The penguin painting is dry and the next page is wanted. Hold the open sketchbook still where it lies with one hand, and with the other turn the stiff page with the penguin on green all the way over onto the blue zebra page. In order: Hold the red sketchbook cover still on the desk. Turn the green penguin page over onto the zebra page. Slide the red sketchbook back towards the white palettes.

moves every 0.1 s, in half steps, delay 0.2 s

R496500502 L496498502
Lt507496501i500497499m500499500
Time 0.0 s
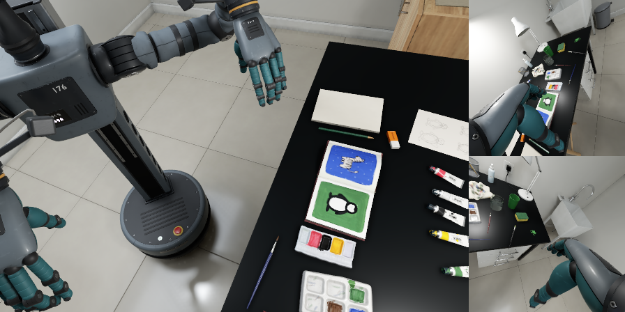C555 R419601280500600500537500407096t515488623i521606624m504606625r487607622l472604602e346576311 L495607373500600500463500593096t515512623i521394624m504394625r487393622l472396602e474608436

L497498500t537474501i501491496m500491499r500496499
Lt557443487i503475486m500478495r499487495l497496497
Lt549419467i505470479m500462483r497472485l494491493
Lt509414453i504473478m500465480r496470480l490484486
Lt485441465i503485485m500479484l491484485
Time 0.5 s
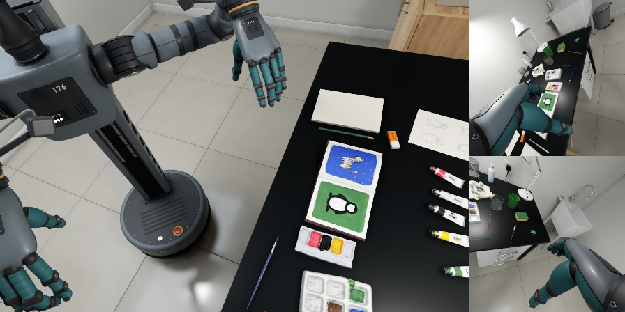C555 R419601280500600500537500407096t515488623i521606624m504606625r487607622l472604602e346576311 L495607373500600500463500593088t553487623i522384620m504383624r487388620l471395602e474608436

Lt480470482i501495495m501492492r498491492l495493493
Lt489490495i501497497m501500499l498498497
Lt496503506i501506505m500528517r500512510l499502501
Lt491511513i502518514m500583513r503561521l502525513
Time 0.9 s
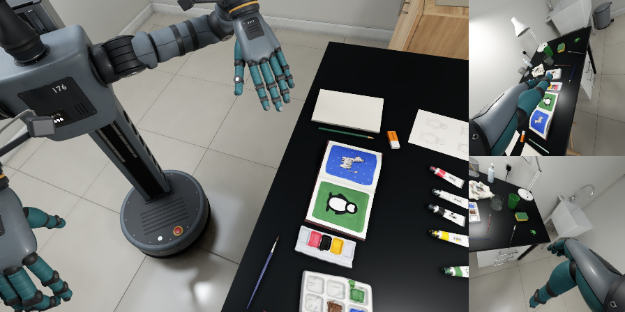C555 R419601280500600500537500407096t515488623i521606624m504606625r487607622l472604602e346576311 L495607373500600500463500593031t563401577i526361602m504349606r483358600l462381590e474608436

Lt483517516i502525517m501605472r506598492l511566504
Lt475517511i502518511m501573442r506585449l516576470
Lt479507504r503540440l511548450
Lt486506500i500504502l506513462
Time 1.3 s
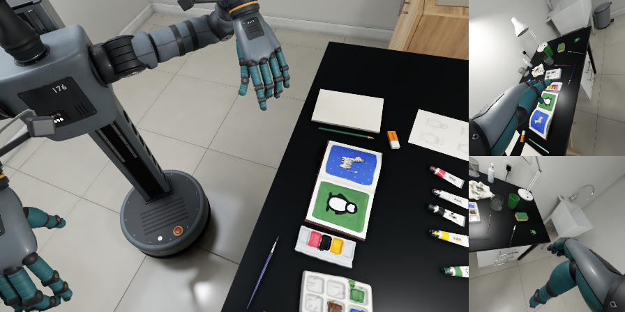C555 R419601280500600500537500407096t515488623i521606624m504606625r487607622l472604602e346576311 L495607373500600500463500593000t555412590i528377615m505435617r487422619l467415606e474608436

Li500505502m500500493l502499485
Lt501509499m500499495l501499495
Rt507504501i500503499m500501500 Lt500504500i500502501l501499498
Rt537527501i501509496m500509499r500504499 Lt500502500
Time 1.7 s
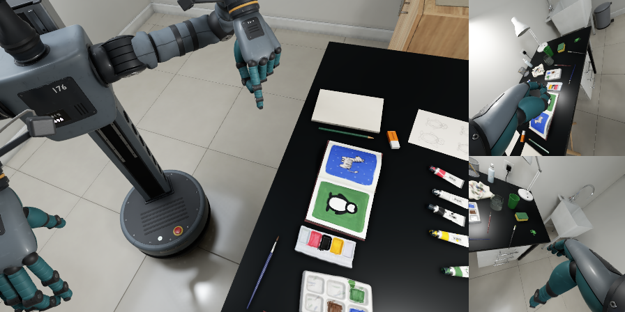C555 R419601280500600500537500407096t515488623i521606624m504606625r487607622l472604602e346576311 L495607373500600500463500593000t533414594i529387620m505461568r490463560l477463557e474608436

Rt557557487i503525486m500522495r499513495l497504497
Rt549581466i505530479m500538483r497528485l494509493
Rt509586453i504527478m500535480r496530480l490516486
Rt485559465i503515485m501521484r496520484l491516485
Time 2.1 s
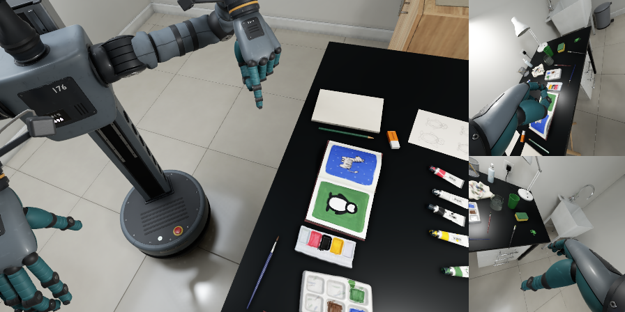C555 R419601280500600500537500407088t553514623i522616620m504617624r487612620l471605602e346576311 L495607373500600500463500593000t533421594i529390622m505460564r490462559l478462555e474608436

Rt479529483m501508492r498510491l494510489
Rm500503497r499505495
Rt493505498i500504495m500502497l499500500
Rm499497503
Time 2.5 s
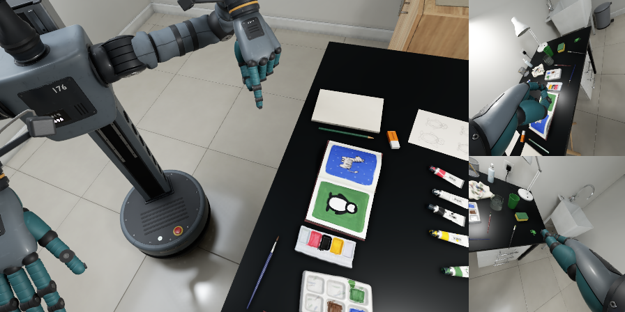C555 R419601280500600500537500407031t562599577i526640602m505651606r483642600l461620589e346576311 L495607373500600500463500593000t533422594i529390622m505460564r490462559l478462555e474608436

Rm500492508
Rm500490509
hold
Rm500495504
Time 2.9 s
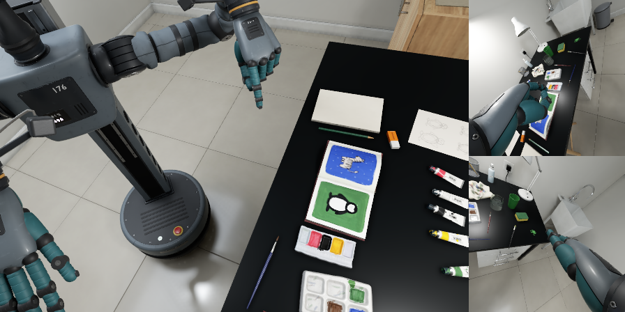C555 R419601280500600500537500407026t556604575i526641601m504649607r482645597l461620589e346576311 L495607373500600500463500593000t533422594i529390622m505460564r490462559l478462555e474608436

Rm500495503
Rm500495503
Rm500496502
Rm500496502
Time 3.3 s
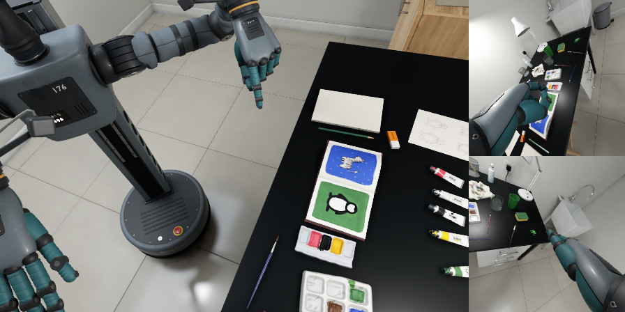C555 R419601280500600500537500407022t556604575i526641601m504641614r482645597l461620589e346576311 L495607373500600500463500593000t533422594i529390622m505460564r490462559l478462555e474608436

hold
hold
Rm500499500
hold
R496498502
R495498503
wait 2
R499500504 L499500502
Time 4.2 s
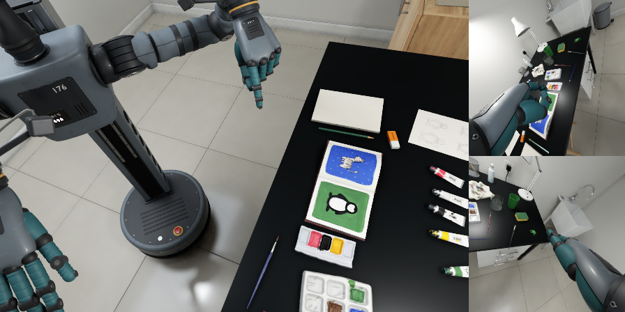C555 R419601281500600500537500407018t556604575i526641601m504633617r482645597l461620589e346576311 L495607373500600500463500593000t533422594i529390622m505460564r490462559l478462555e474608436

R513504519498496496500 L510500495498498499500
R528508538495488493500 L525502487498496499500
R545514555494482492500 L540502479497492497500
R557518569494480489500 L549504474497490497500
R561520573492478488500 L554504472495490496500
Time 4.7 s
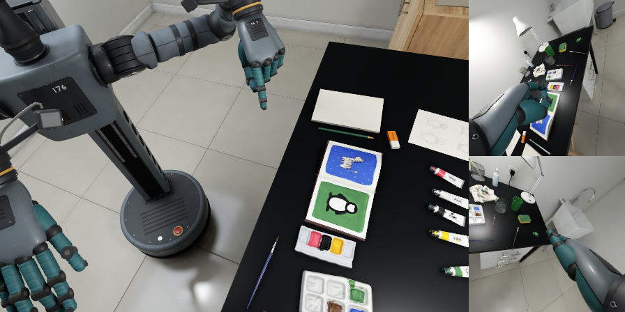C555 R422602284503600499541498409018t556604575i526641600m504633617r482645597l461620589e346576311 L498607371500600500461501592000t533422594i529390622m505460564r490462559l478462555e474607435

R561520573491476486500 L552504471495490496500
R561520573491474486500 L549504471495488496500
R563522571492472485500 L552504471497488495500
R562524568490472484500 L552504471497488495500
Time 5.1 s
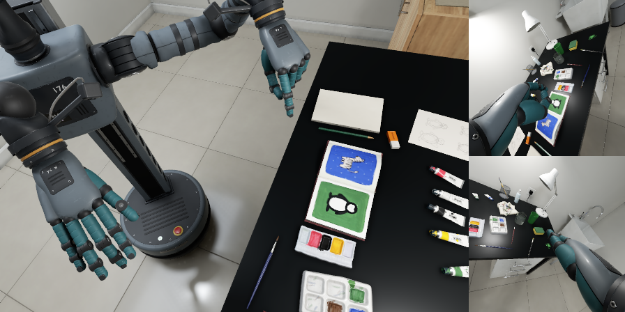C555 R434606298510599494553490416018t556604575i526641600m504633617r482645597l461620589e351578311 L509608366502600497456503590000t533422594i529390622m505460564r490462559l478462555e476604432

R559524566490472484500 L551504470494488495500
R559522563490470484500e526494515 L552504471494488495500
R558524559490470484500e525486520 L552504471495486496500
R553522552489472482500 L549504471494486495500
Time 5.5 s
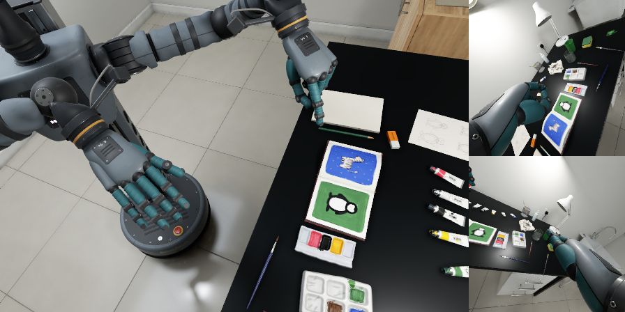C555 R449611313523597490568477430018t556604575i526641600m504633617r482645597l461620589e358582313 L521609359505600495448506585000t533422594i529390622m505460564r490462559l478462555e478601427

R551522545489472482500 L549506469494486495500e503478473
R549522541490472484500 L549506469494484495500e504470469
R546522538490470484500e529546504 L549506469494484495500
R543520533490470484500e523550501 L549506469492482493500
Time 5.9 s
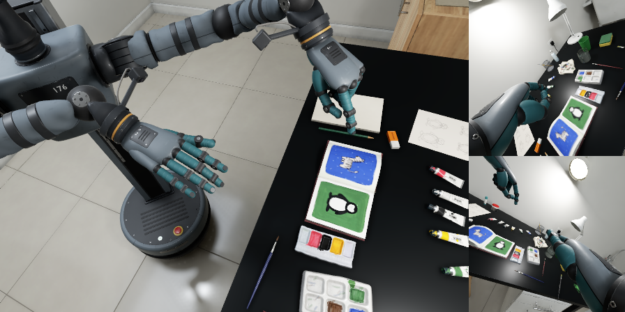C555 R464617326538592490579462451018t556604575i526641600m504633617r482645597l461620589e363582316 L535611351508599492439511578000t533422594i529390622m505460564r490462559l478462555e480596420

R542518529489472482500 L548508467492482493500
R540518524489472482500 L545508470492480493500
R537516519489472485500 L542508470492480493500e497478455
R532516515491472486500e517544507 L534508471492480493500e497478455
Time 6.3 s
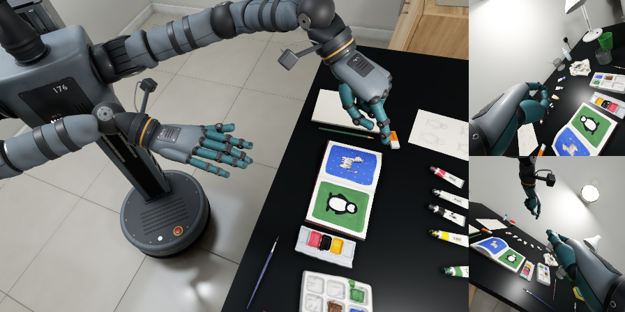C555 R476621334551586493582449473018t556604575i526641600m504633617r482645597l461620589e368592317 L547613344513598489430517569000t533422594i529390622m505460564r490462559l478462555e480591412

R526516512492474485500e515550508 L528506474492482493500e496486456
R519512509493480486500e512538508 L519506482494486495500e496492465
R512506505495486490500e510522506 L509502489495488496500
R506502502497492495500e509510505 L501500496
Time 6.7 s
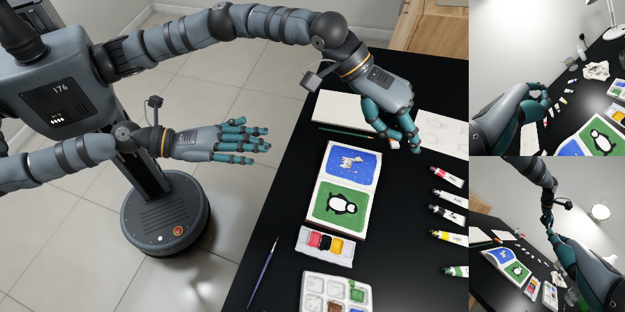C555 R484625338561579499579439495018t555604575i526641600m504633617r482645597l461620589e371600318 L556615337519597487421523557000t533422594i529390622m505460564r490462559l478462555e480587403

hold
hold
L495498503
hold
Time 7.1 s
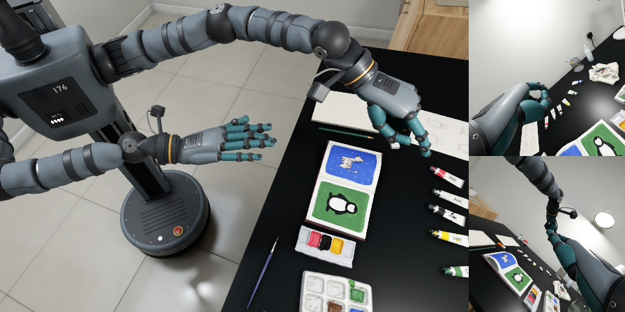C555 R487626338564576501576435502018t555604575i526641600m504633617r482645597l461620589e372603318 L559616336521597486419526552000t533422594i529390622m505460564r490462559l478462555e480586401

R496504502 L495504503
R496512502e505512504 L493512502e500516494
R496522502e505522504 L493522502e500528494
R496530502e505530504 L495530503e498534493
R496538502e505538504 L495536503e498538493
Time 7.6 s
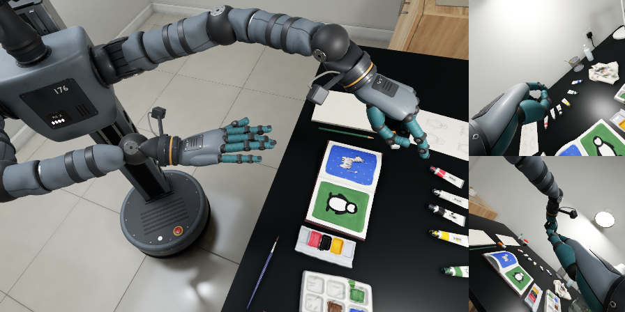C555 R486628338564576501576436502018t555604575i526641600m504633617r482645597l461620589e372605318 L558618336522597486419526552000t533422594i529390622m505460564r490462559l478462555e480587401

R496544502e505544504 L493544502e500544494
R496552502e505552504 L494552500e501550496
R496544502e505544504 L495544503e501544496
R496538502e505536504 L495536503e500540494
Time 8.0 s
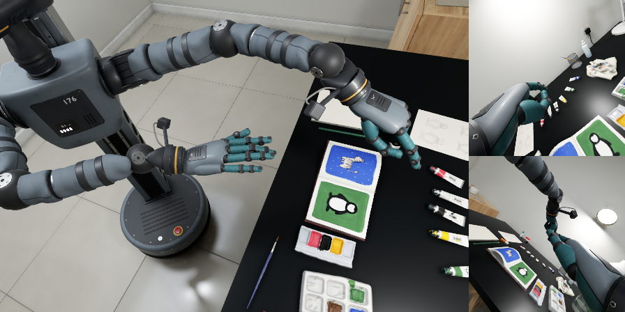C555 R486638338564576501576435502018t555604575i526641600m504633617r482645597l461620589e372613318 L558628336521597486419526552000t533422594i529390622m505460564r490462559l478462555e480596401

R496534502e505534504 L495532503e499538492
R496536502e505536504 L495536503e499540492
R497538503e505538504 L496538502e500542494
R497536503e505534504 L496534502e500538494
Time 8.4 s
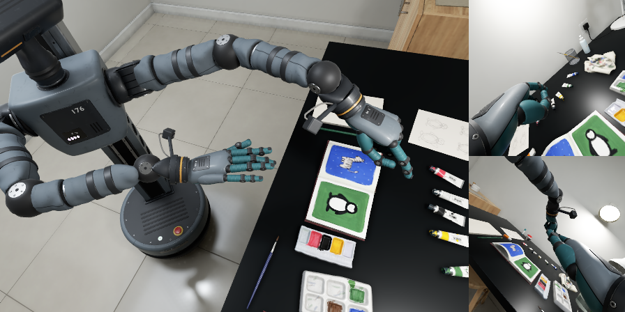C555 R486647338565576501576435502018t555604575i526641600m504633617r482645597l461620589e372623318 L558637336521597486419526552000t533422594i529390622m505460564r490462559l478462555e480605401

R496530502e505530504 L495530503e500532494
R496532502e505532504 L495530503e498534493
R496534502e505534504 L494532500e498538493
R499532502e505532504 L494532500e498536493
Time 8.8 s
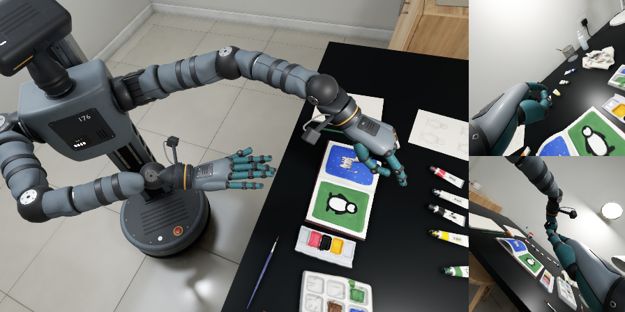C555 R486654338564576501576436502018t555604575i526641600m504633617r482645597l461620589e372631318 L559644336521597486419526552000t533422594i529390622m505460564r490462559l478462555e480613401

R497532503e505532504 L495532503e500536494
R496534502e505534504 L495532503e500536494
R496536502e503534503 L495534503e500538494
R497534500e505534504 L496534502e498538493
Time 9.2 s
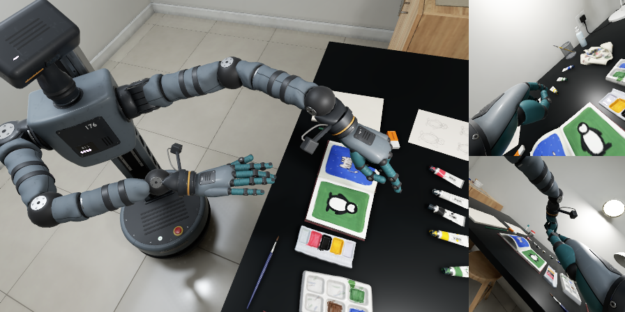C555 R486661338565576501576435502019t555604575i526641600m504633617r482645597l461620589e372639318 L558651336522597486419526552000t533422594i529390622m505460564r490462559l478462555e480620401

R496536502e505536504 L496536502e498540493
R497538503e505538504 L496536502e500540494
R496534502e505534504 L495534503e500536494
R496536502e505536504 L495536503e500538494
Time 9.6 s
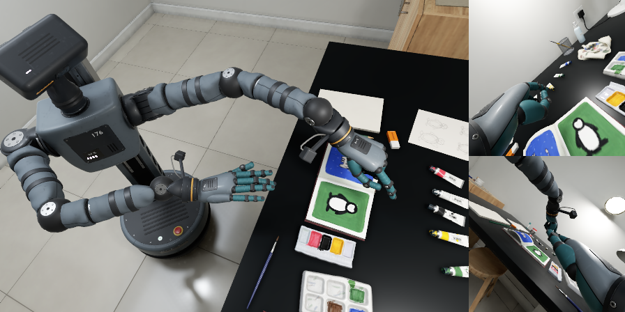C555 R486670338564576501576435502019t555604575i526641600m504633617r482645597l461620589e372647318 L558660336522597486419526552000t533422594i529390622m505460564r490462559l478462555e480629401

R496538502e505538504 L494536500e500542494
R499536502e505536504 L496536502e500540494
R499534502e505534504 L496534502e500536494
R496532502e503532503 L496532502e500534494
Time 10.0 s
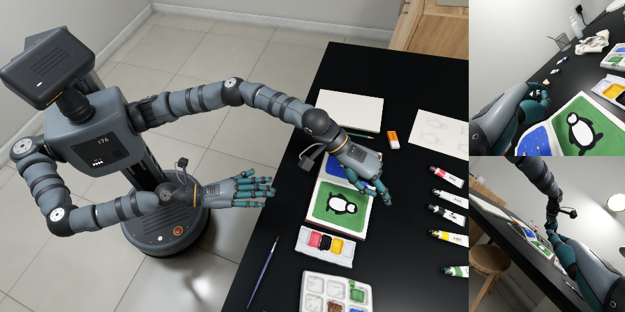C555 R486679338564576501576436502019t555604575i526641600m504633617r482645597l461620589e372655318 L558669336521597486419526552000t533422594i529390622m505460564r490462559l478462555e480637401

R496530502e503530503 L496528502e497534495
R497524500e505526504 L495524503e498534493
R499516502e505518504 L494516500e498528490
R497508503 L494506500e498512490
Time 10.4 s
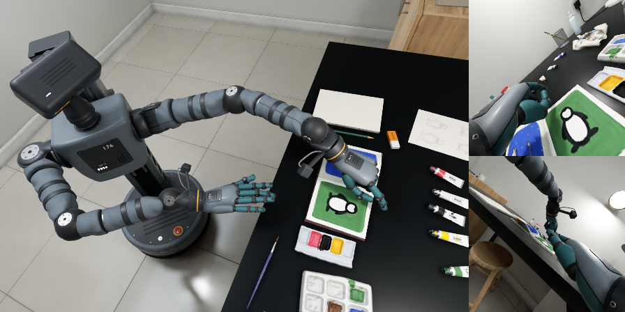C555 R486686338564576501576436502019t555604575i526641600m504633617r482645597l461620589e372662318 L558676336522597486419526552000t533422594i529390622m505460564r490462559l478462555e480644401

Le500506494
hold
R497500500
R497500500
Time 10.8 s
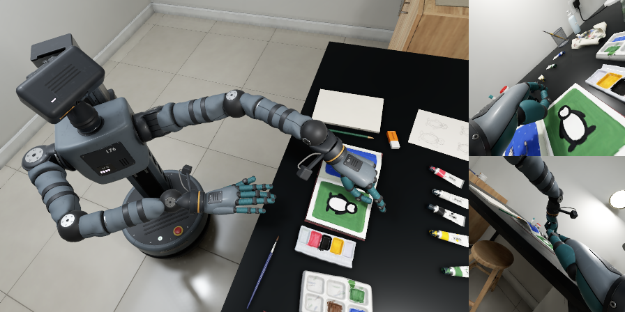C555 R486687338565576501576435502019t555604575i526642600m504633617r482645597l461620589e372665318 L558677336522597486419526552000t533422594i529390622m505460564r490462559l478462555e480648401

L496500502
L495512503
L490530505
L490536505e502508513
L490532502e499506510
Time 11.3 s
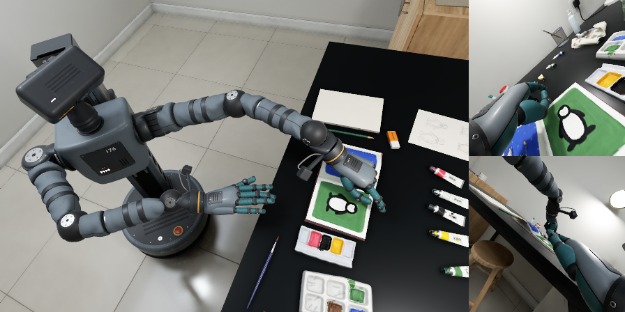C555 R486687338564576501576435502019t555604575i526642600m504633617r482645597l461620589e372665318 L558678336521597486419526552000t533422594i529390622m505460564r490462559l478462555e480648401

L487522502e501506508
L486514504
L483506507
L481502507
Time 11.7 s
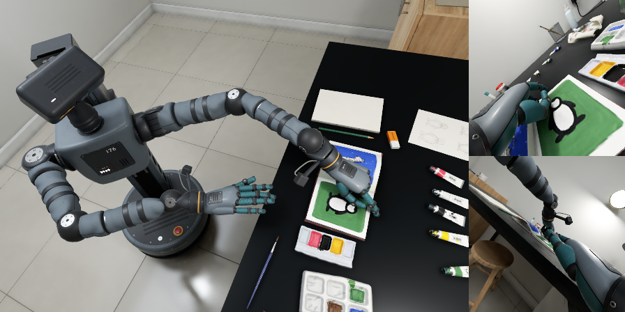C555 R486688338564576501576436502019t555604575i526642599m504633617r482645597l461620589e372665318 L557686336522597486419526552000t533422594i529390622m505460564r490462559l478462555e480650405

L476500506
L472500507
L469498508
L466498508
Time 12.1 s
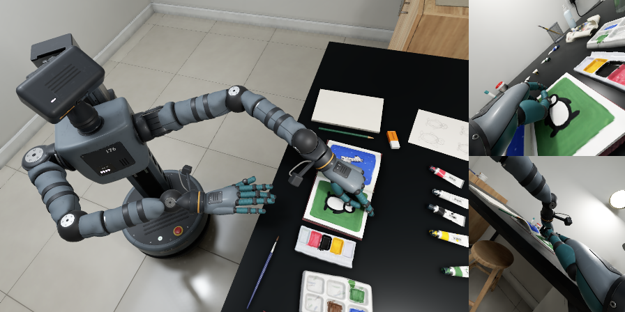C555 R486688338564576501576436502019t555604575i526642599m504633617r482645597l461620589e372665318 L553687337522597486419526552000t533422594i529389621m505460564r490462559l478462555e480651409

L465498506
L466498505500502500500
L468500506
L471500506
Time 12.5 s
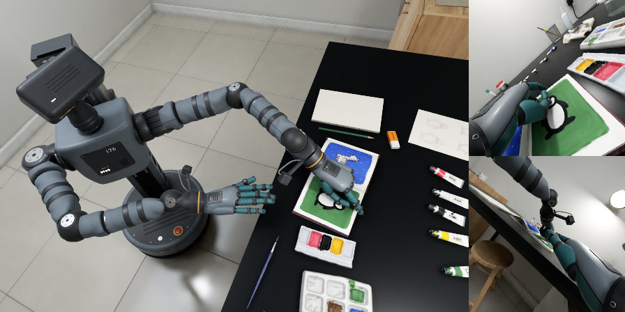C555 R486688338564576501576436502019t555604575i526642599m504633617r482645597l461620589e372665318 L547687338522597486419526552000t533422594i529389621m505460564r490462559l478462555e480653415

L476498506i499502500
L483498504
L489500504
Li500501500
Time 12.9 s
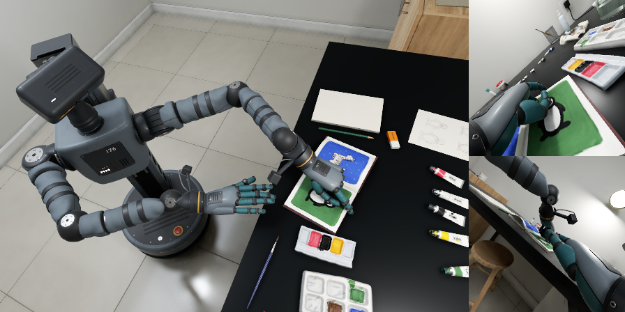C555 R486688338564576501576436502019t555604575i526642599m504633617r482645597l461620589e372665318 L541687339522597486419526553000t533422594i529390621m505460564r490462559l478462555e480656419

Li500502501
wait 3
Li501501500
L495498503
hold
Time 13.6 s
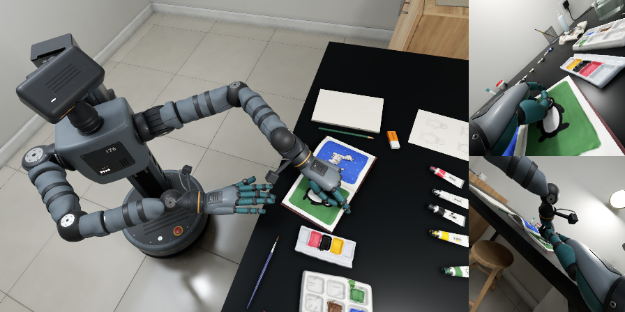C555 R486688338564576501576436502019t555604575i526642599m504633617r482645597l461620589e372665318 L540687339522597486419526553000t533422594i528390621m505460564r490462559l478462555e480656419

Li500502501
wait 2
L500488500i500501501
L501476498
R496500502 L503458505
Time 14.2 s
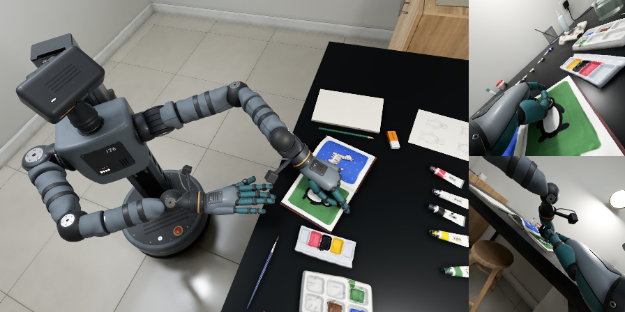C555 R486688338564576501576436502019t555604575i526642599m504633617r482645597l461620589e372665318 L540687339522597486419526553000t533422594i529391621m505460564r490462559l478462555e480657420

L503446518i500499499
R496498502 L503442542502502501500
R496498502 L503444566503502503500
R496498502 L507454586503502503500
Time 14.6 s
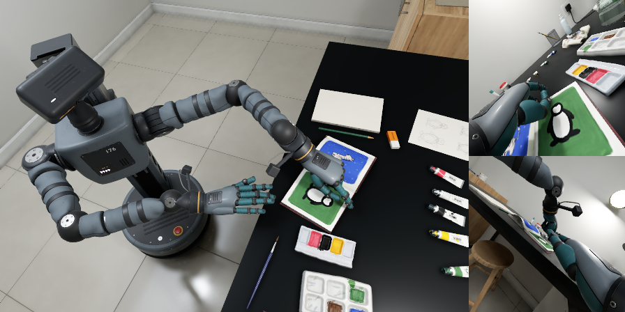C555 R486688338564576501576436502019t555604575i526642599m504633617r482645597l461620589e372665318 L541679341522597486419526553000t533422594i529391622m505460564r490462559l478462555e480654419

L511468600503504503500
R496500502 L514480608503504505500
L516490610505504504500
L516500610505504504500
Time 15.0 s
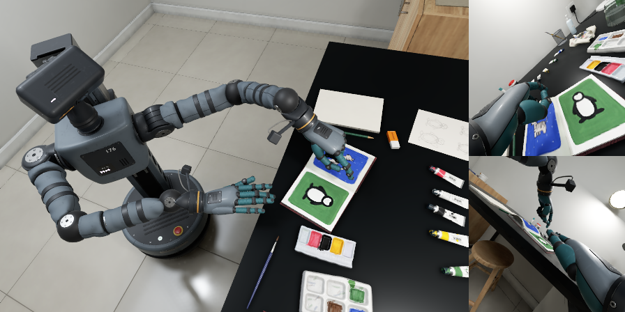C555 R486688338565576501576435502019t555604575i526643599m504633617r482645597l461620589e372665318 L542669356520597487420524555000t533422594i529390621m505460564r490462559l478462555e479660425

R494498500 L517510608505502504500
L516522600505502504500
R497502500500498500500 L514534587505504504500
R507520498 L510548562e491530513
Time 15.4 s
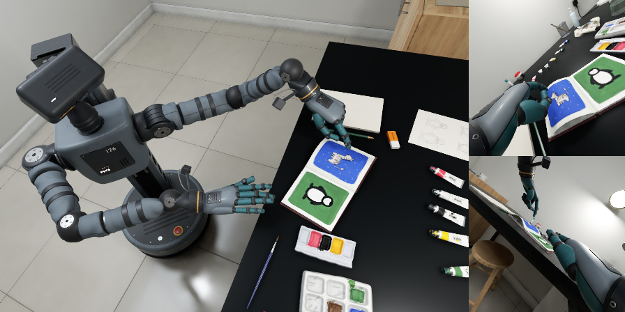C555 R486688338564576501576436502019t555604575i526643598m504633617r482645597l461620589e371666318 L546669382516598488421520558000t533422594i529390621m505460564r490462559l478462555e478669428

R515536498e518534516 L504554535e491536511
R514540496 L498544517e490536505
R508534497 L495530503e494526500
R503522500 L496522499e495516503
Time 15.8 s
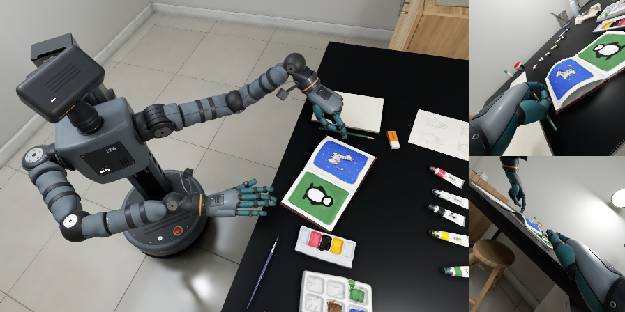C555 R487692338564577502577436502019t555604575i526643598m504633617r482645597l461620589e373669319 L549678396513598489422517560000t533422594i529390621m505460564r490462559l478462555e476677430

R502514504 L497518500
R503506505e509516511 L499514502
R503500508 L499514502
R503496508
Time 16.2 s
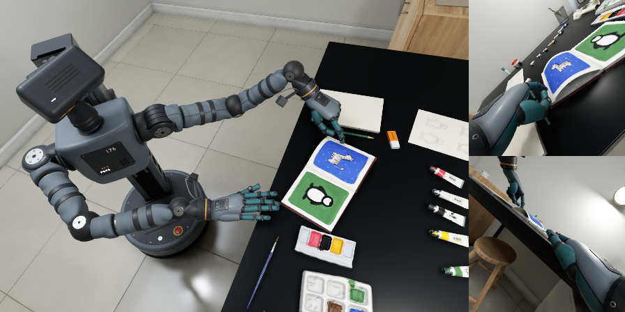C555 R489698338564576502576436502019t555604575i526643598m504633617r482645597l461620589e374673321 L548684396514598489422517559000t533422594i529390621m505460564r490462559l478462555e474681431

R503494508 Li499502501
R503490505
R503484505500500497500 Li499502502
R503480503501500496500 Li499503502
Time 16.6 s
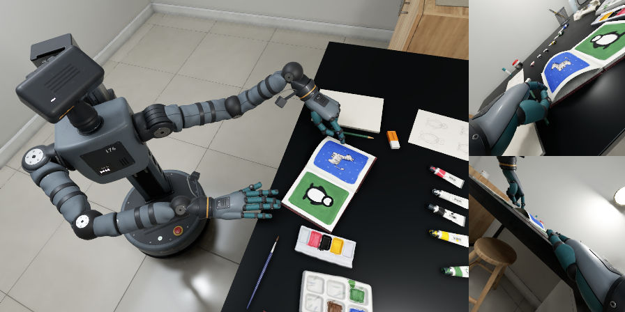C555 R490697339564576502576436502019t555604575i526643598m504633618r482645597l461620589e376675322 L548685397515598488422519559000t533422594i529388620m505460564r490462559l478462555e474683431

R503478503500500494500
R504478501500500494500
R505478504500500494500
R505478504500500494500
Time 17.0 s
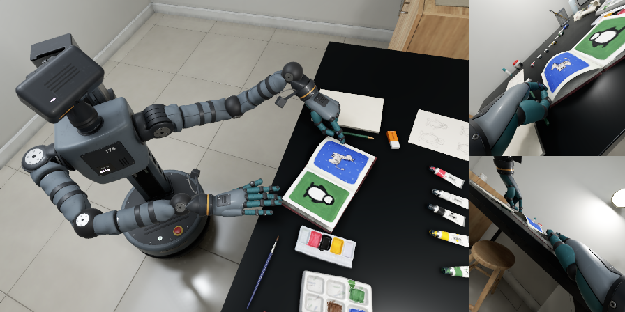C555 R492693340566575502575433502019t555604575i526643598m504633618r482645597l461620589e376674323 L548685396515598488422520559000t533422594i529389621m505460564r490462559l478462555e474683431

R505480507500500494500
Li499503501
hold
R497498500 Li499504501
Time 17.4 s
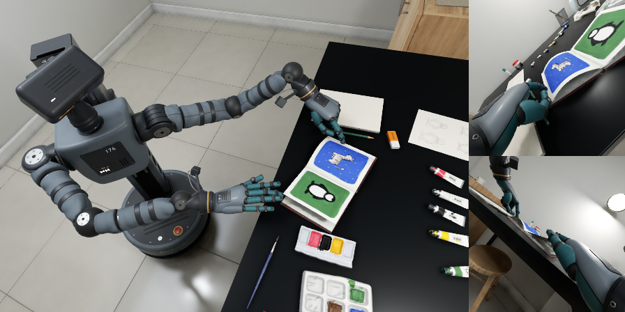C555 R493689340569572502572431502019t555604575i526643598m504633618r482645597l461620589e377673324 L548685396515598488422520559000t533422594i529389621m505460564r490462559l478462555e474683431

hold
Li499505502
hold
L496502502
L496486502
L489466504502500501500
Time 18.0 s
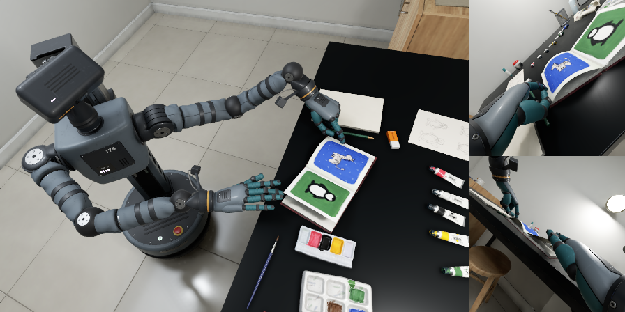C555 R493688341570572502572430502019t555604575i526643598m504633617r482645597l461620589e377674324 L548685396515598488422520559000t533422594i529389621m505460564r490462559l478462555e474683431

L472446505498502496500
L446444501492506491500i501498499
L422458492488508489500i501497499
L408482480486510488500
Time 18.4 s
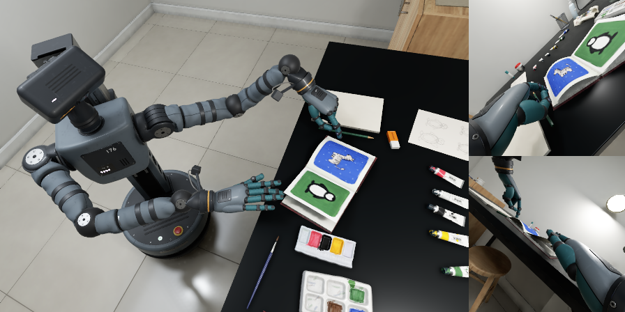C555 R493688341570572502572430502019t555604575i526643598m504633617r482645597l461620589e377674324 L545676397517598487423521560000t533422594i528394623m505460564r490462559l478462555e475680430

L406502468486510485500
L409516455485510487500e464572498
L417526443485512487500
L426536432486512488500
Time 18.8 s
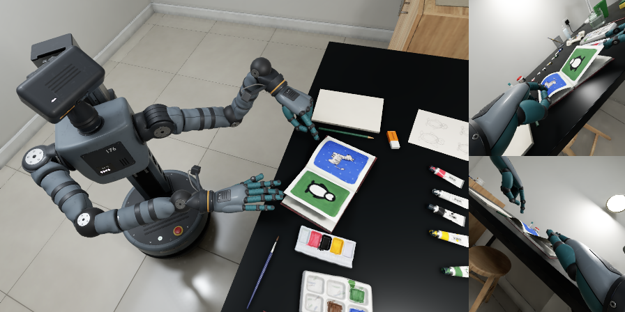C555 R493688340570572502572430502019t555604575i526643598m504633617r482645597l461620589e377674324 L528673392525594477429534562000t533422594i529391622m505460564r490462559l478462555e471693430

L436542425485512487500
L448542423485512487500
L463542424485512487500
L480536435485510487500
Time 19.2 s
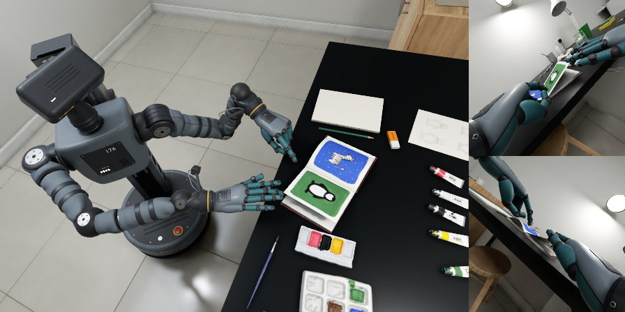C555 R493688340570572502572430502019t555604575i526643598m504633617r482645597l461620589e377673324 L511682375534587464440549563000t533422594i529391622m505460564r490462559l478462555e461708427

L500528449486510488500
R497506500500500503500 L508518464491508492500
R494518498500500506500 L509510478
R494524495500500506500 L506504490497500500500
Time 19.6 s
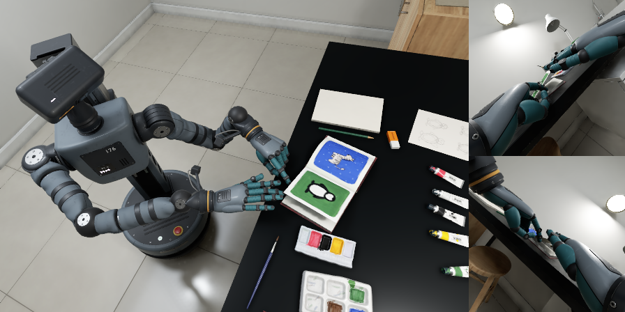C555 R493688340570572502572430502019t555604575i526643598m504633617r482645597l461620589e377673324 L509688362538580454449560562000t533422594i529391622m505460564r490462559l478462555e452719423

R498524496500500506500
R501520498500500506500 L500498500
R499518502499500504500
R497518500 L499494502
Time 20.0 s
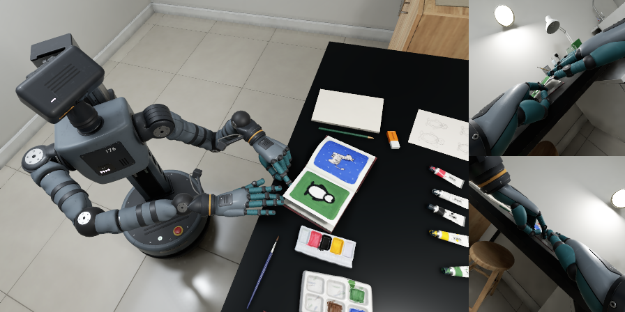C555 R493694339566575502575434502019t555604575i526643598m504633617r482645597l461620589e377673324 L511690359538579452450561561000t533422594i529391622m505460564r490462559l478462555e451719421

R496518502 L499490502
R496514502m500498501 L502482501
R497508500500500503500m500494504 L506472502
Rm500490507 L510462506
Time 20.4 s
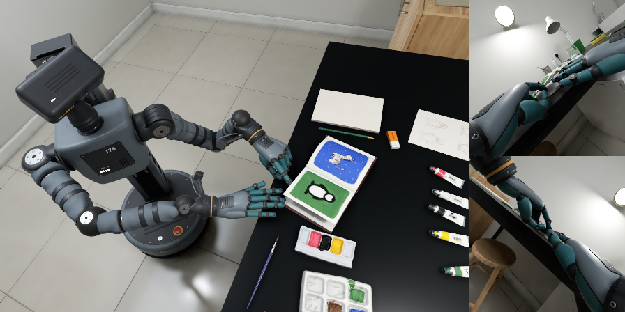C555 R493697339565576502576435502021t555604575i526643598m504637615r482645597l461620589e378674325 L511688359538579452450561561000t533422594i529391622m505460564r490462559l478462555e452719421

Rm500490507 L514456512
Rm500489507 L517454517500498500500
Rm500486508 L517454520504494501500
L517458523506492502500
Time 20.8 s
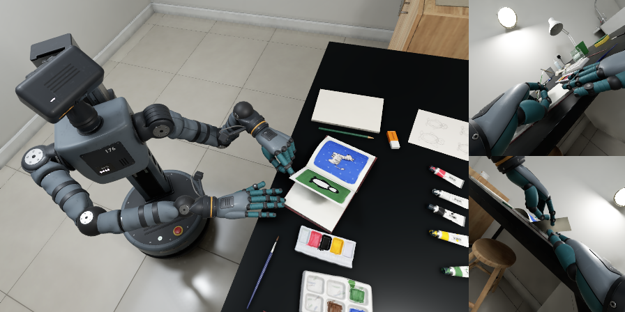C555 R493697339565576502576435503021t555604575i526643598m504637616r482645597l461620589e378674325 L514680361539579452450561561000t533422594i529391622m505460564r490462559l478462555e458714421

L519462527505492504500
Rm499486507 L520468531506492505500
L521474534506490505500
L524480537505490504500
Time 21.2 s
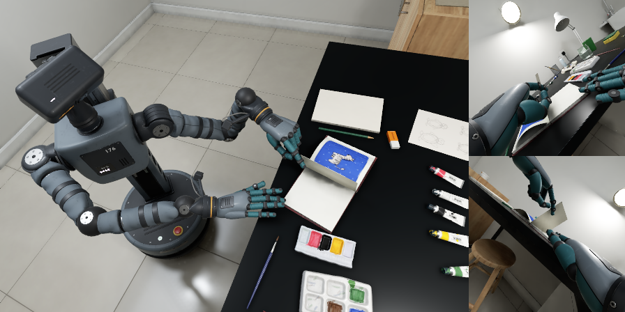C555 R493697339566575502575434503020t555604575i526643598m504636616r482645597l461620589e378674325 L518671366539582457445558561000t533422594i529391622m505460564r490462559l478462555e465705423

Rm500486507 L524484537505492504500
L525490538506492505500
Rm501486507 L524494540506490505500
R496510502 L522498535505492504500
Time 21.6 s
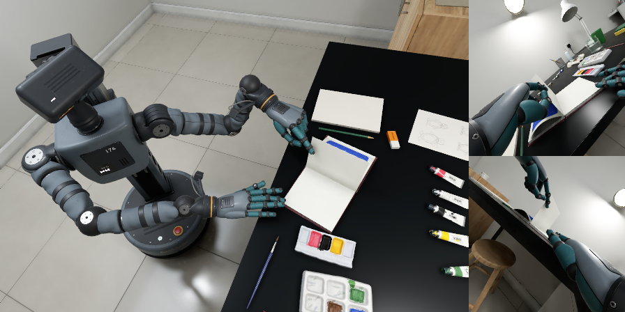C555 R493697339566575502575434503020t555604575i526643598m503635617r482645597l461620589e378674325 L523668373538584462440554559000t533422594i529391622m505460564r490462559l478462555e469699424

Rm502486507 L517500526503494503500
L511502518502496501500
L505502512503496500500
L503502508
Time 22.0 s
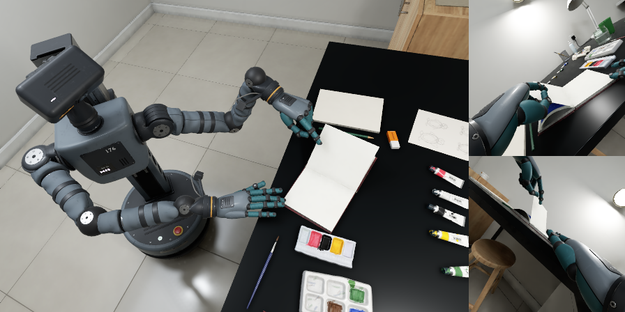C555 R493697339566575502575434503020t555604575i526643598m504635617r482645597l461620589e378675325 L528668381537587467434549557000t533422594i529391622m505460564r490462559l478462555e471696426

hold
Rm500486507
hold
Rm499486507
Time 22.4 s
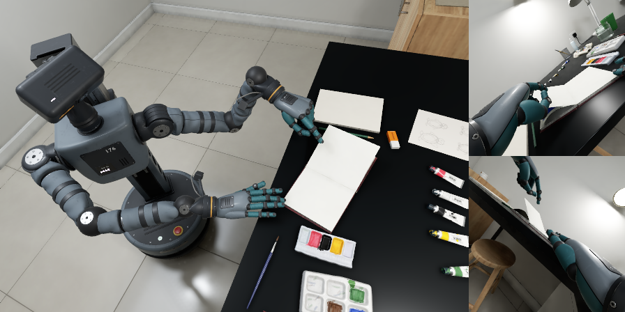C555 R493697339566575502575434502020t555604575i526643598m505635617r482645597l461620589e378675325 L529668383537587469433549556000t533422594i529391622m505460564r490462559l478462555e470696426

hold
hold
hold
Rm501486507
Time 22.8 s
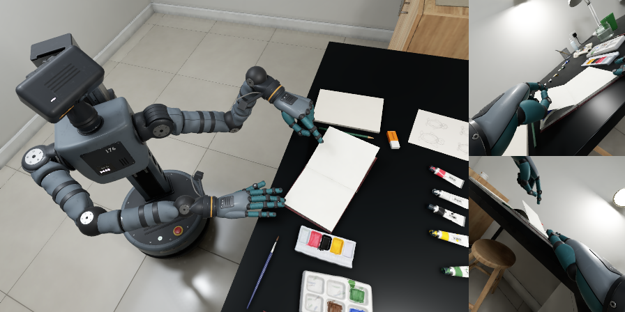C555 R493697339566575502575434503020t555604575i526643598m504635616r482645597l461620589e378675325 L529668383537587469433549556000t533422594i529391622m505460564r490462559l478462555e470696426

R492500503 L493498499
R482486505m502486507 L487496497
R472468507 L470500489500502503500
R465450506m501496502 L449510476502502504500
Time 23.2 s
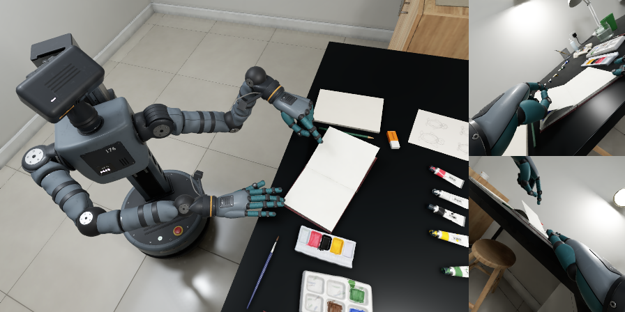C555 R493696340565576502576435502019t555604575i526643598m504632618r482645597l461620589e378674324 L529668382537587469433549556000t533422594i529391622m505460564r490462559l478462555e470696426

R454438507m500507497 L437522466505502504500
R440436508m499510495 L434534460506504505500
R431440509m499508496 L438544459505504507500
R428446509500500500500m499504498e451460468 L448550459503504505500
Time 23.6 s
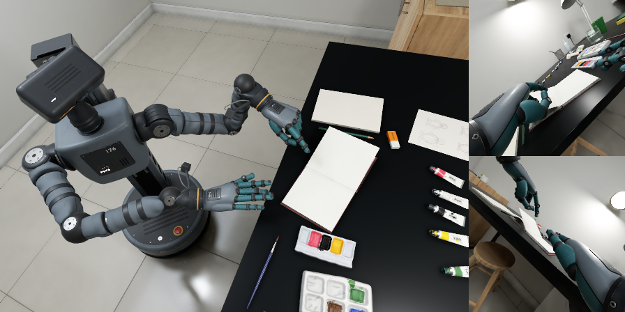C555 R484685341565576502576435502016t556604575i526643598m505627621r482645597l461620589e372669318 L518672376535589470433546558000t533422594i529391622m505460564r490462559l478462555e469699425

R438456507m499502499e456468474 L459552464503504505500
R454470507e471482485 L476550473503504503500
R473484506e485496492 L490542481
R489494504e494494498 L499530486
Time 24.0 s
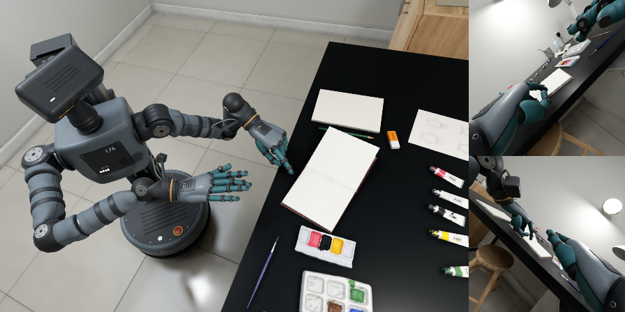C555 R470674342565576502576435502019t556604575i526643598m504633618r482645597l461620589e361662311 L508683368530591472433541562000t533422594i529391622m505460564r490462559l478462555e464706425

R496498502e500496500 L505516488
L509506489
L512500486
L516498482
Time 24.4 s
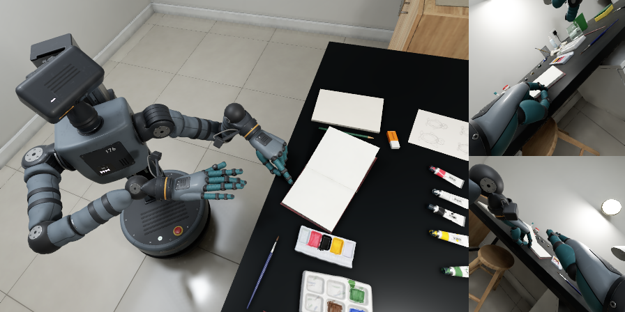C555 R468673342564576502576436502019t555604575i526643598m504633618r482645597l461620589e359661310 L508689365530591472433541562000t533422594i529391622m505460564r490462559l478462555e461710425

L518498479i500499499
L520498477
L520498477
L520498477
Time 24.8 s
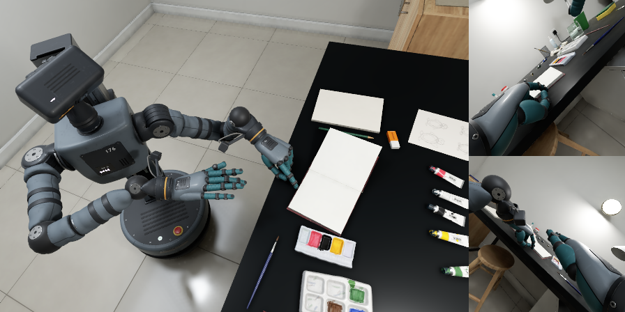C555 R468673342564576502576436502019t555604575i526643598m504633618r482645597l461620589e359661310 L512689360530591472433541562000t533422594i529391622m505460564r490462559l478462555e463708424

L518498479
L517498480
L515498483
L511498488
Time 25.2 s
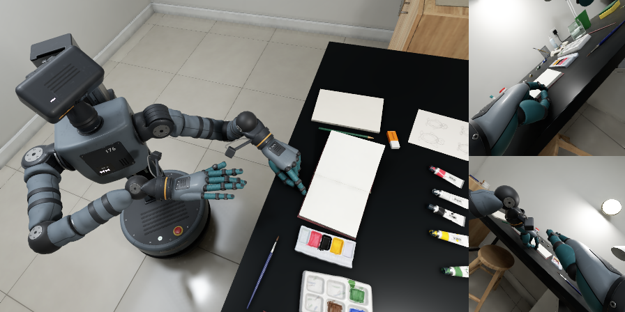C555 R468673342564576502576436502019t555604575i526643598m504633618r482645597l461620589e359661310 L517689355530591473433541562000t533422594i529391621m505460564r490462559l478462555e466705422

L505498494
Li499499500
hold
hold
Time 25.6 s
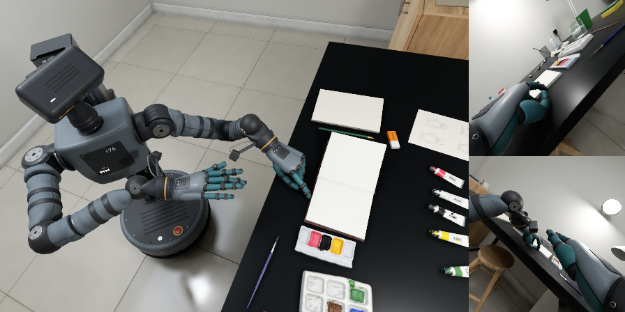C555 R468673342564576502576436502019t555604575i526643598m504633618r482645597l461620589e359661310 L519689353530591472433541562000t533422594i529391621m505460564r490462559l478462555e467703421

Li500499500
L493496505
L486492509i500498500
L480480517i501500500
L476464530i500501500
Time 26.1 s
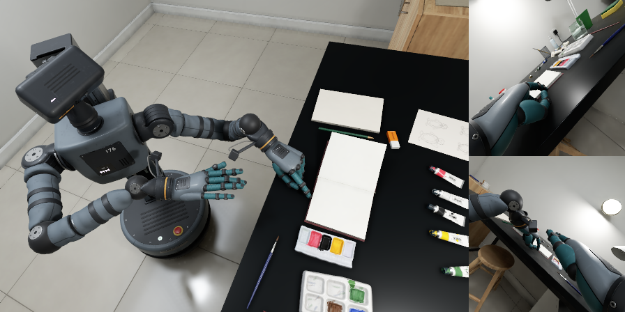C555 R468673342564576502576436502019t555604575i526643598m504633618r482645597l461620589e359661310 L519689353530591472433541562000t533422594i529389621m505460564r490462559l478462555e467704421

L476448545
L478438555
L483432559
L487432560
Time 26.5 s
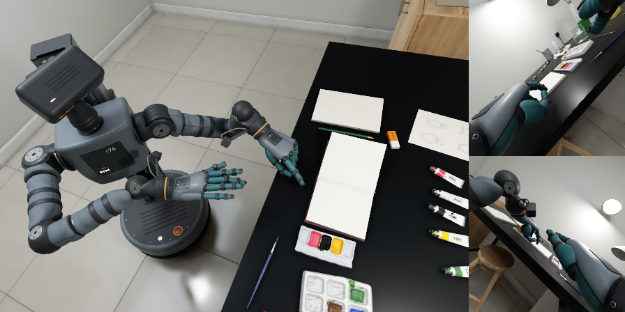C555 R468673342564576502576436502019t555604575i526643598m504633618r482645597l461620589e359661310 L514680361530591472433541562000t533422594i529390621m505460564r490462559l478462555e468702422

L489442552
L493458539
L496474523
L496488510
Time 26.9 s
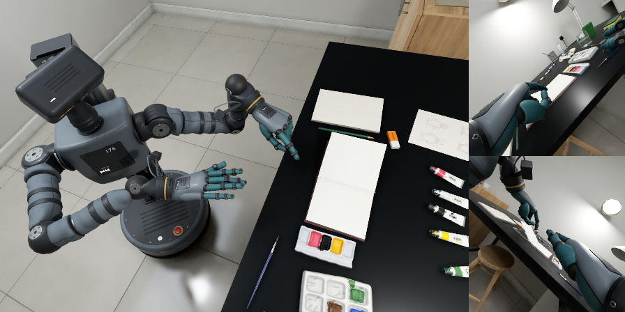C555 R468673342564576502576436502019t555604575i526643598m504633618r482645597l461620589e359661310 L512667373530591472433541562000t533422594i529390621m505460564r490462559l478462555e472695423

L497496503
hold
hold
hold
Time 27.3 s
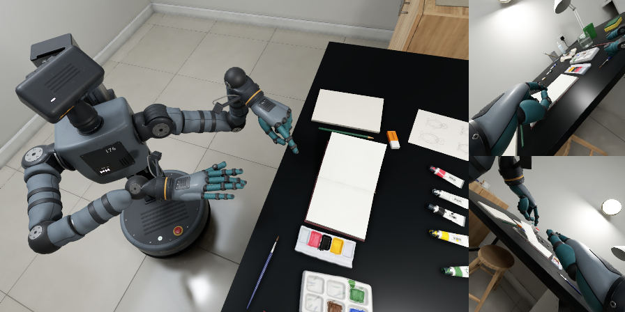C555 R468673342564576502576436502019t555604575i526643598m504633618r482645597l461620589e359661310 L511665375530591472433541562000t533422594i529390621m505460564r490462559l478462555e473692423

hold
hold
hold
hold
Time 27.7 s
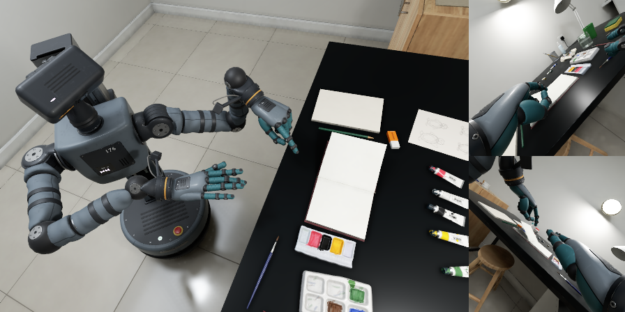C555 R468673342564576502576436502019t555604575i526643598m504633618r482645597l461620589e359661310 L511665375530591472433541562000t533422594i529390621m505460564r490462559l478462555e473692423

hold
hold
hold
hold
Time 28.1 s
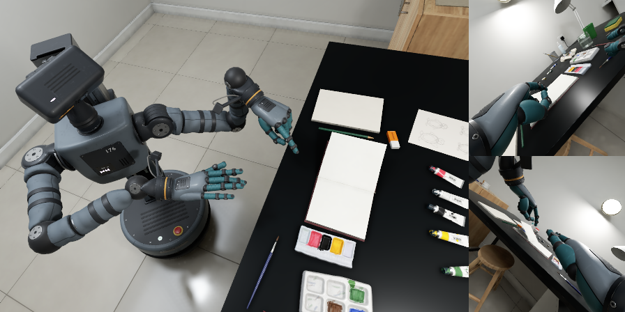C555 R468673342564576502576436502019t555604575i526643598m504633618r482645597l461620589e359661310 L511665375530591472433541562000t533422594i529390621m505460564r490462559l478462555e473692423

done
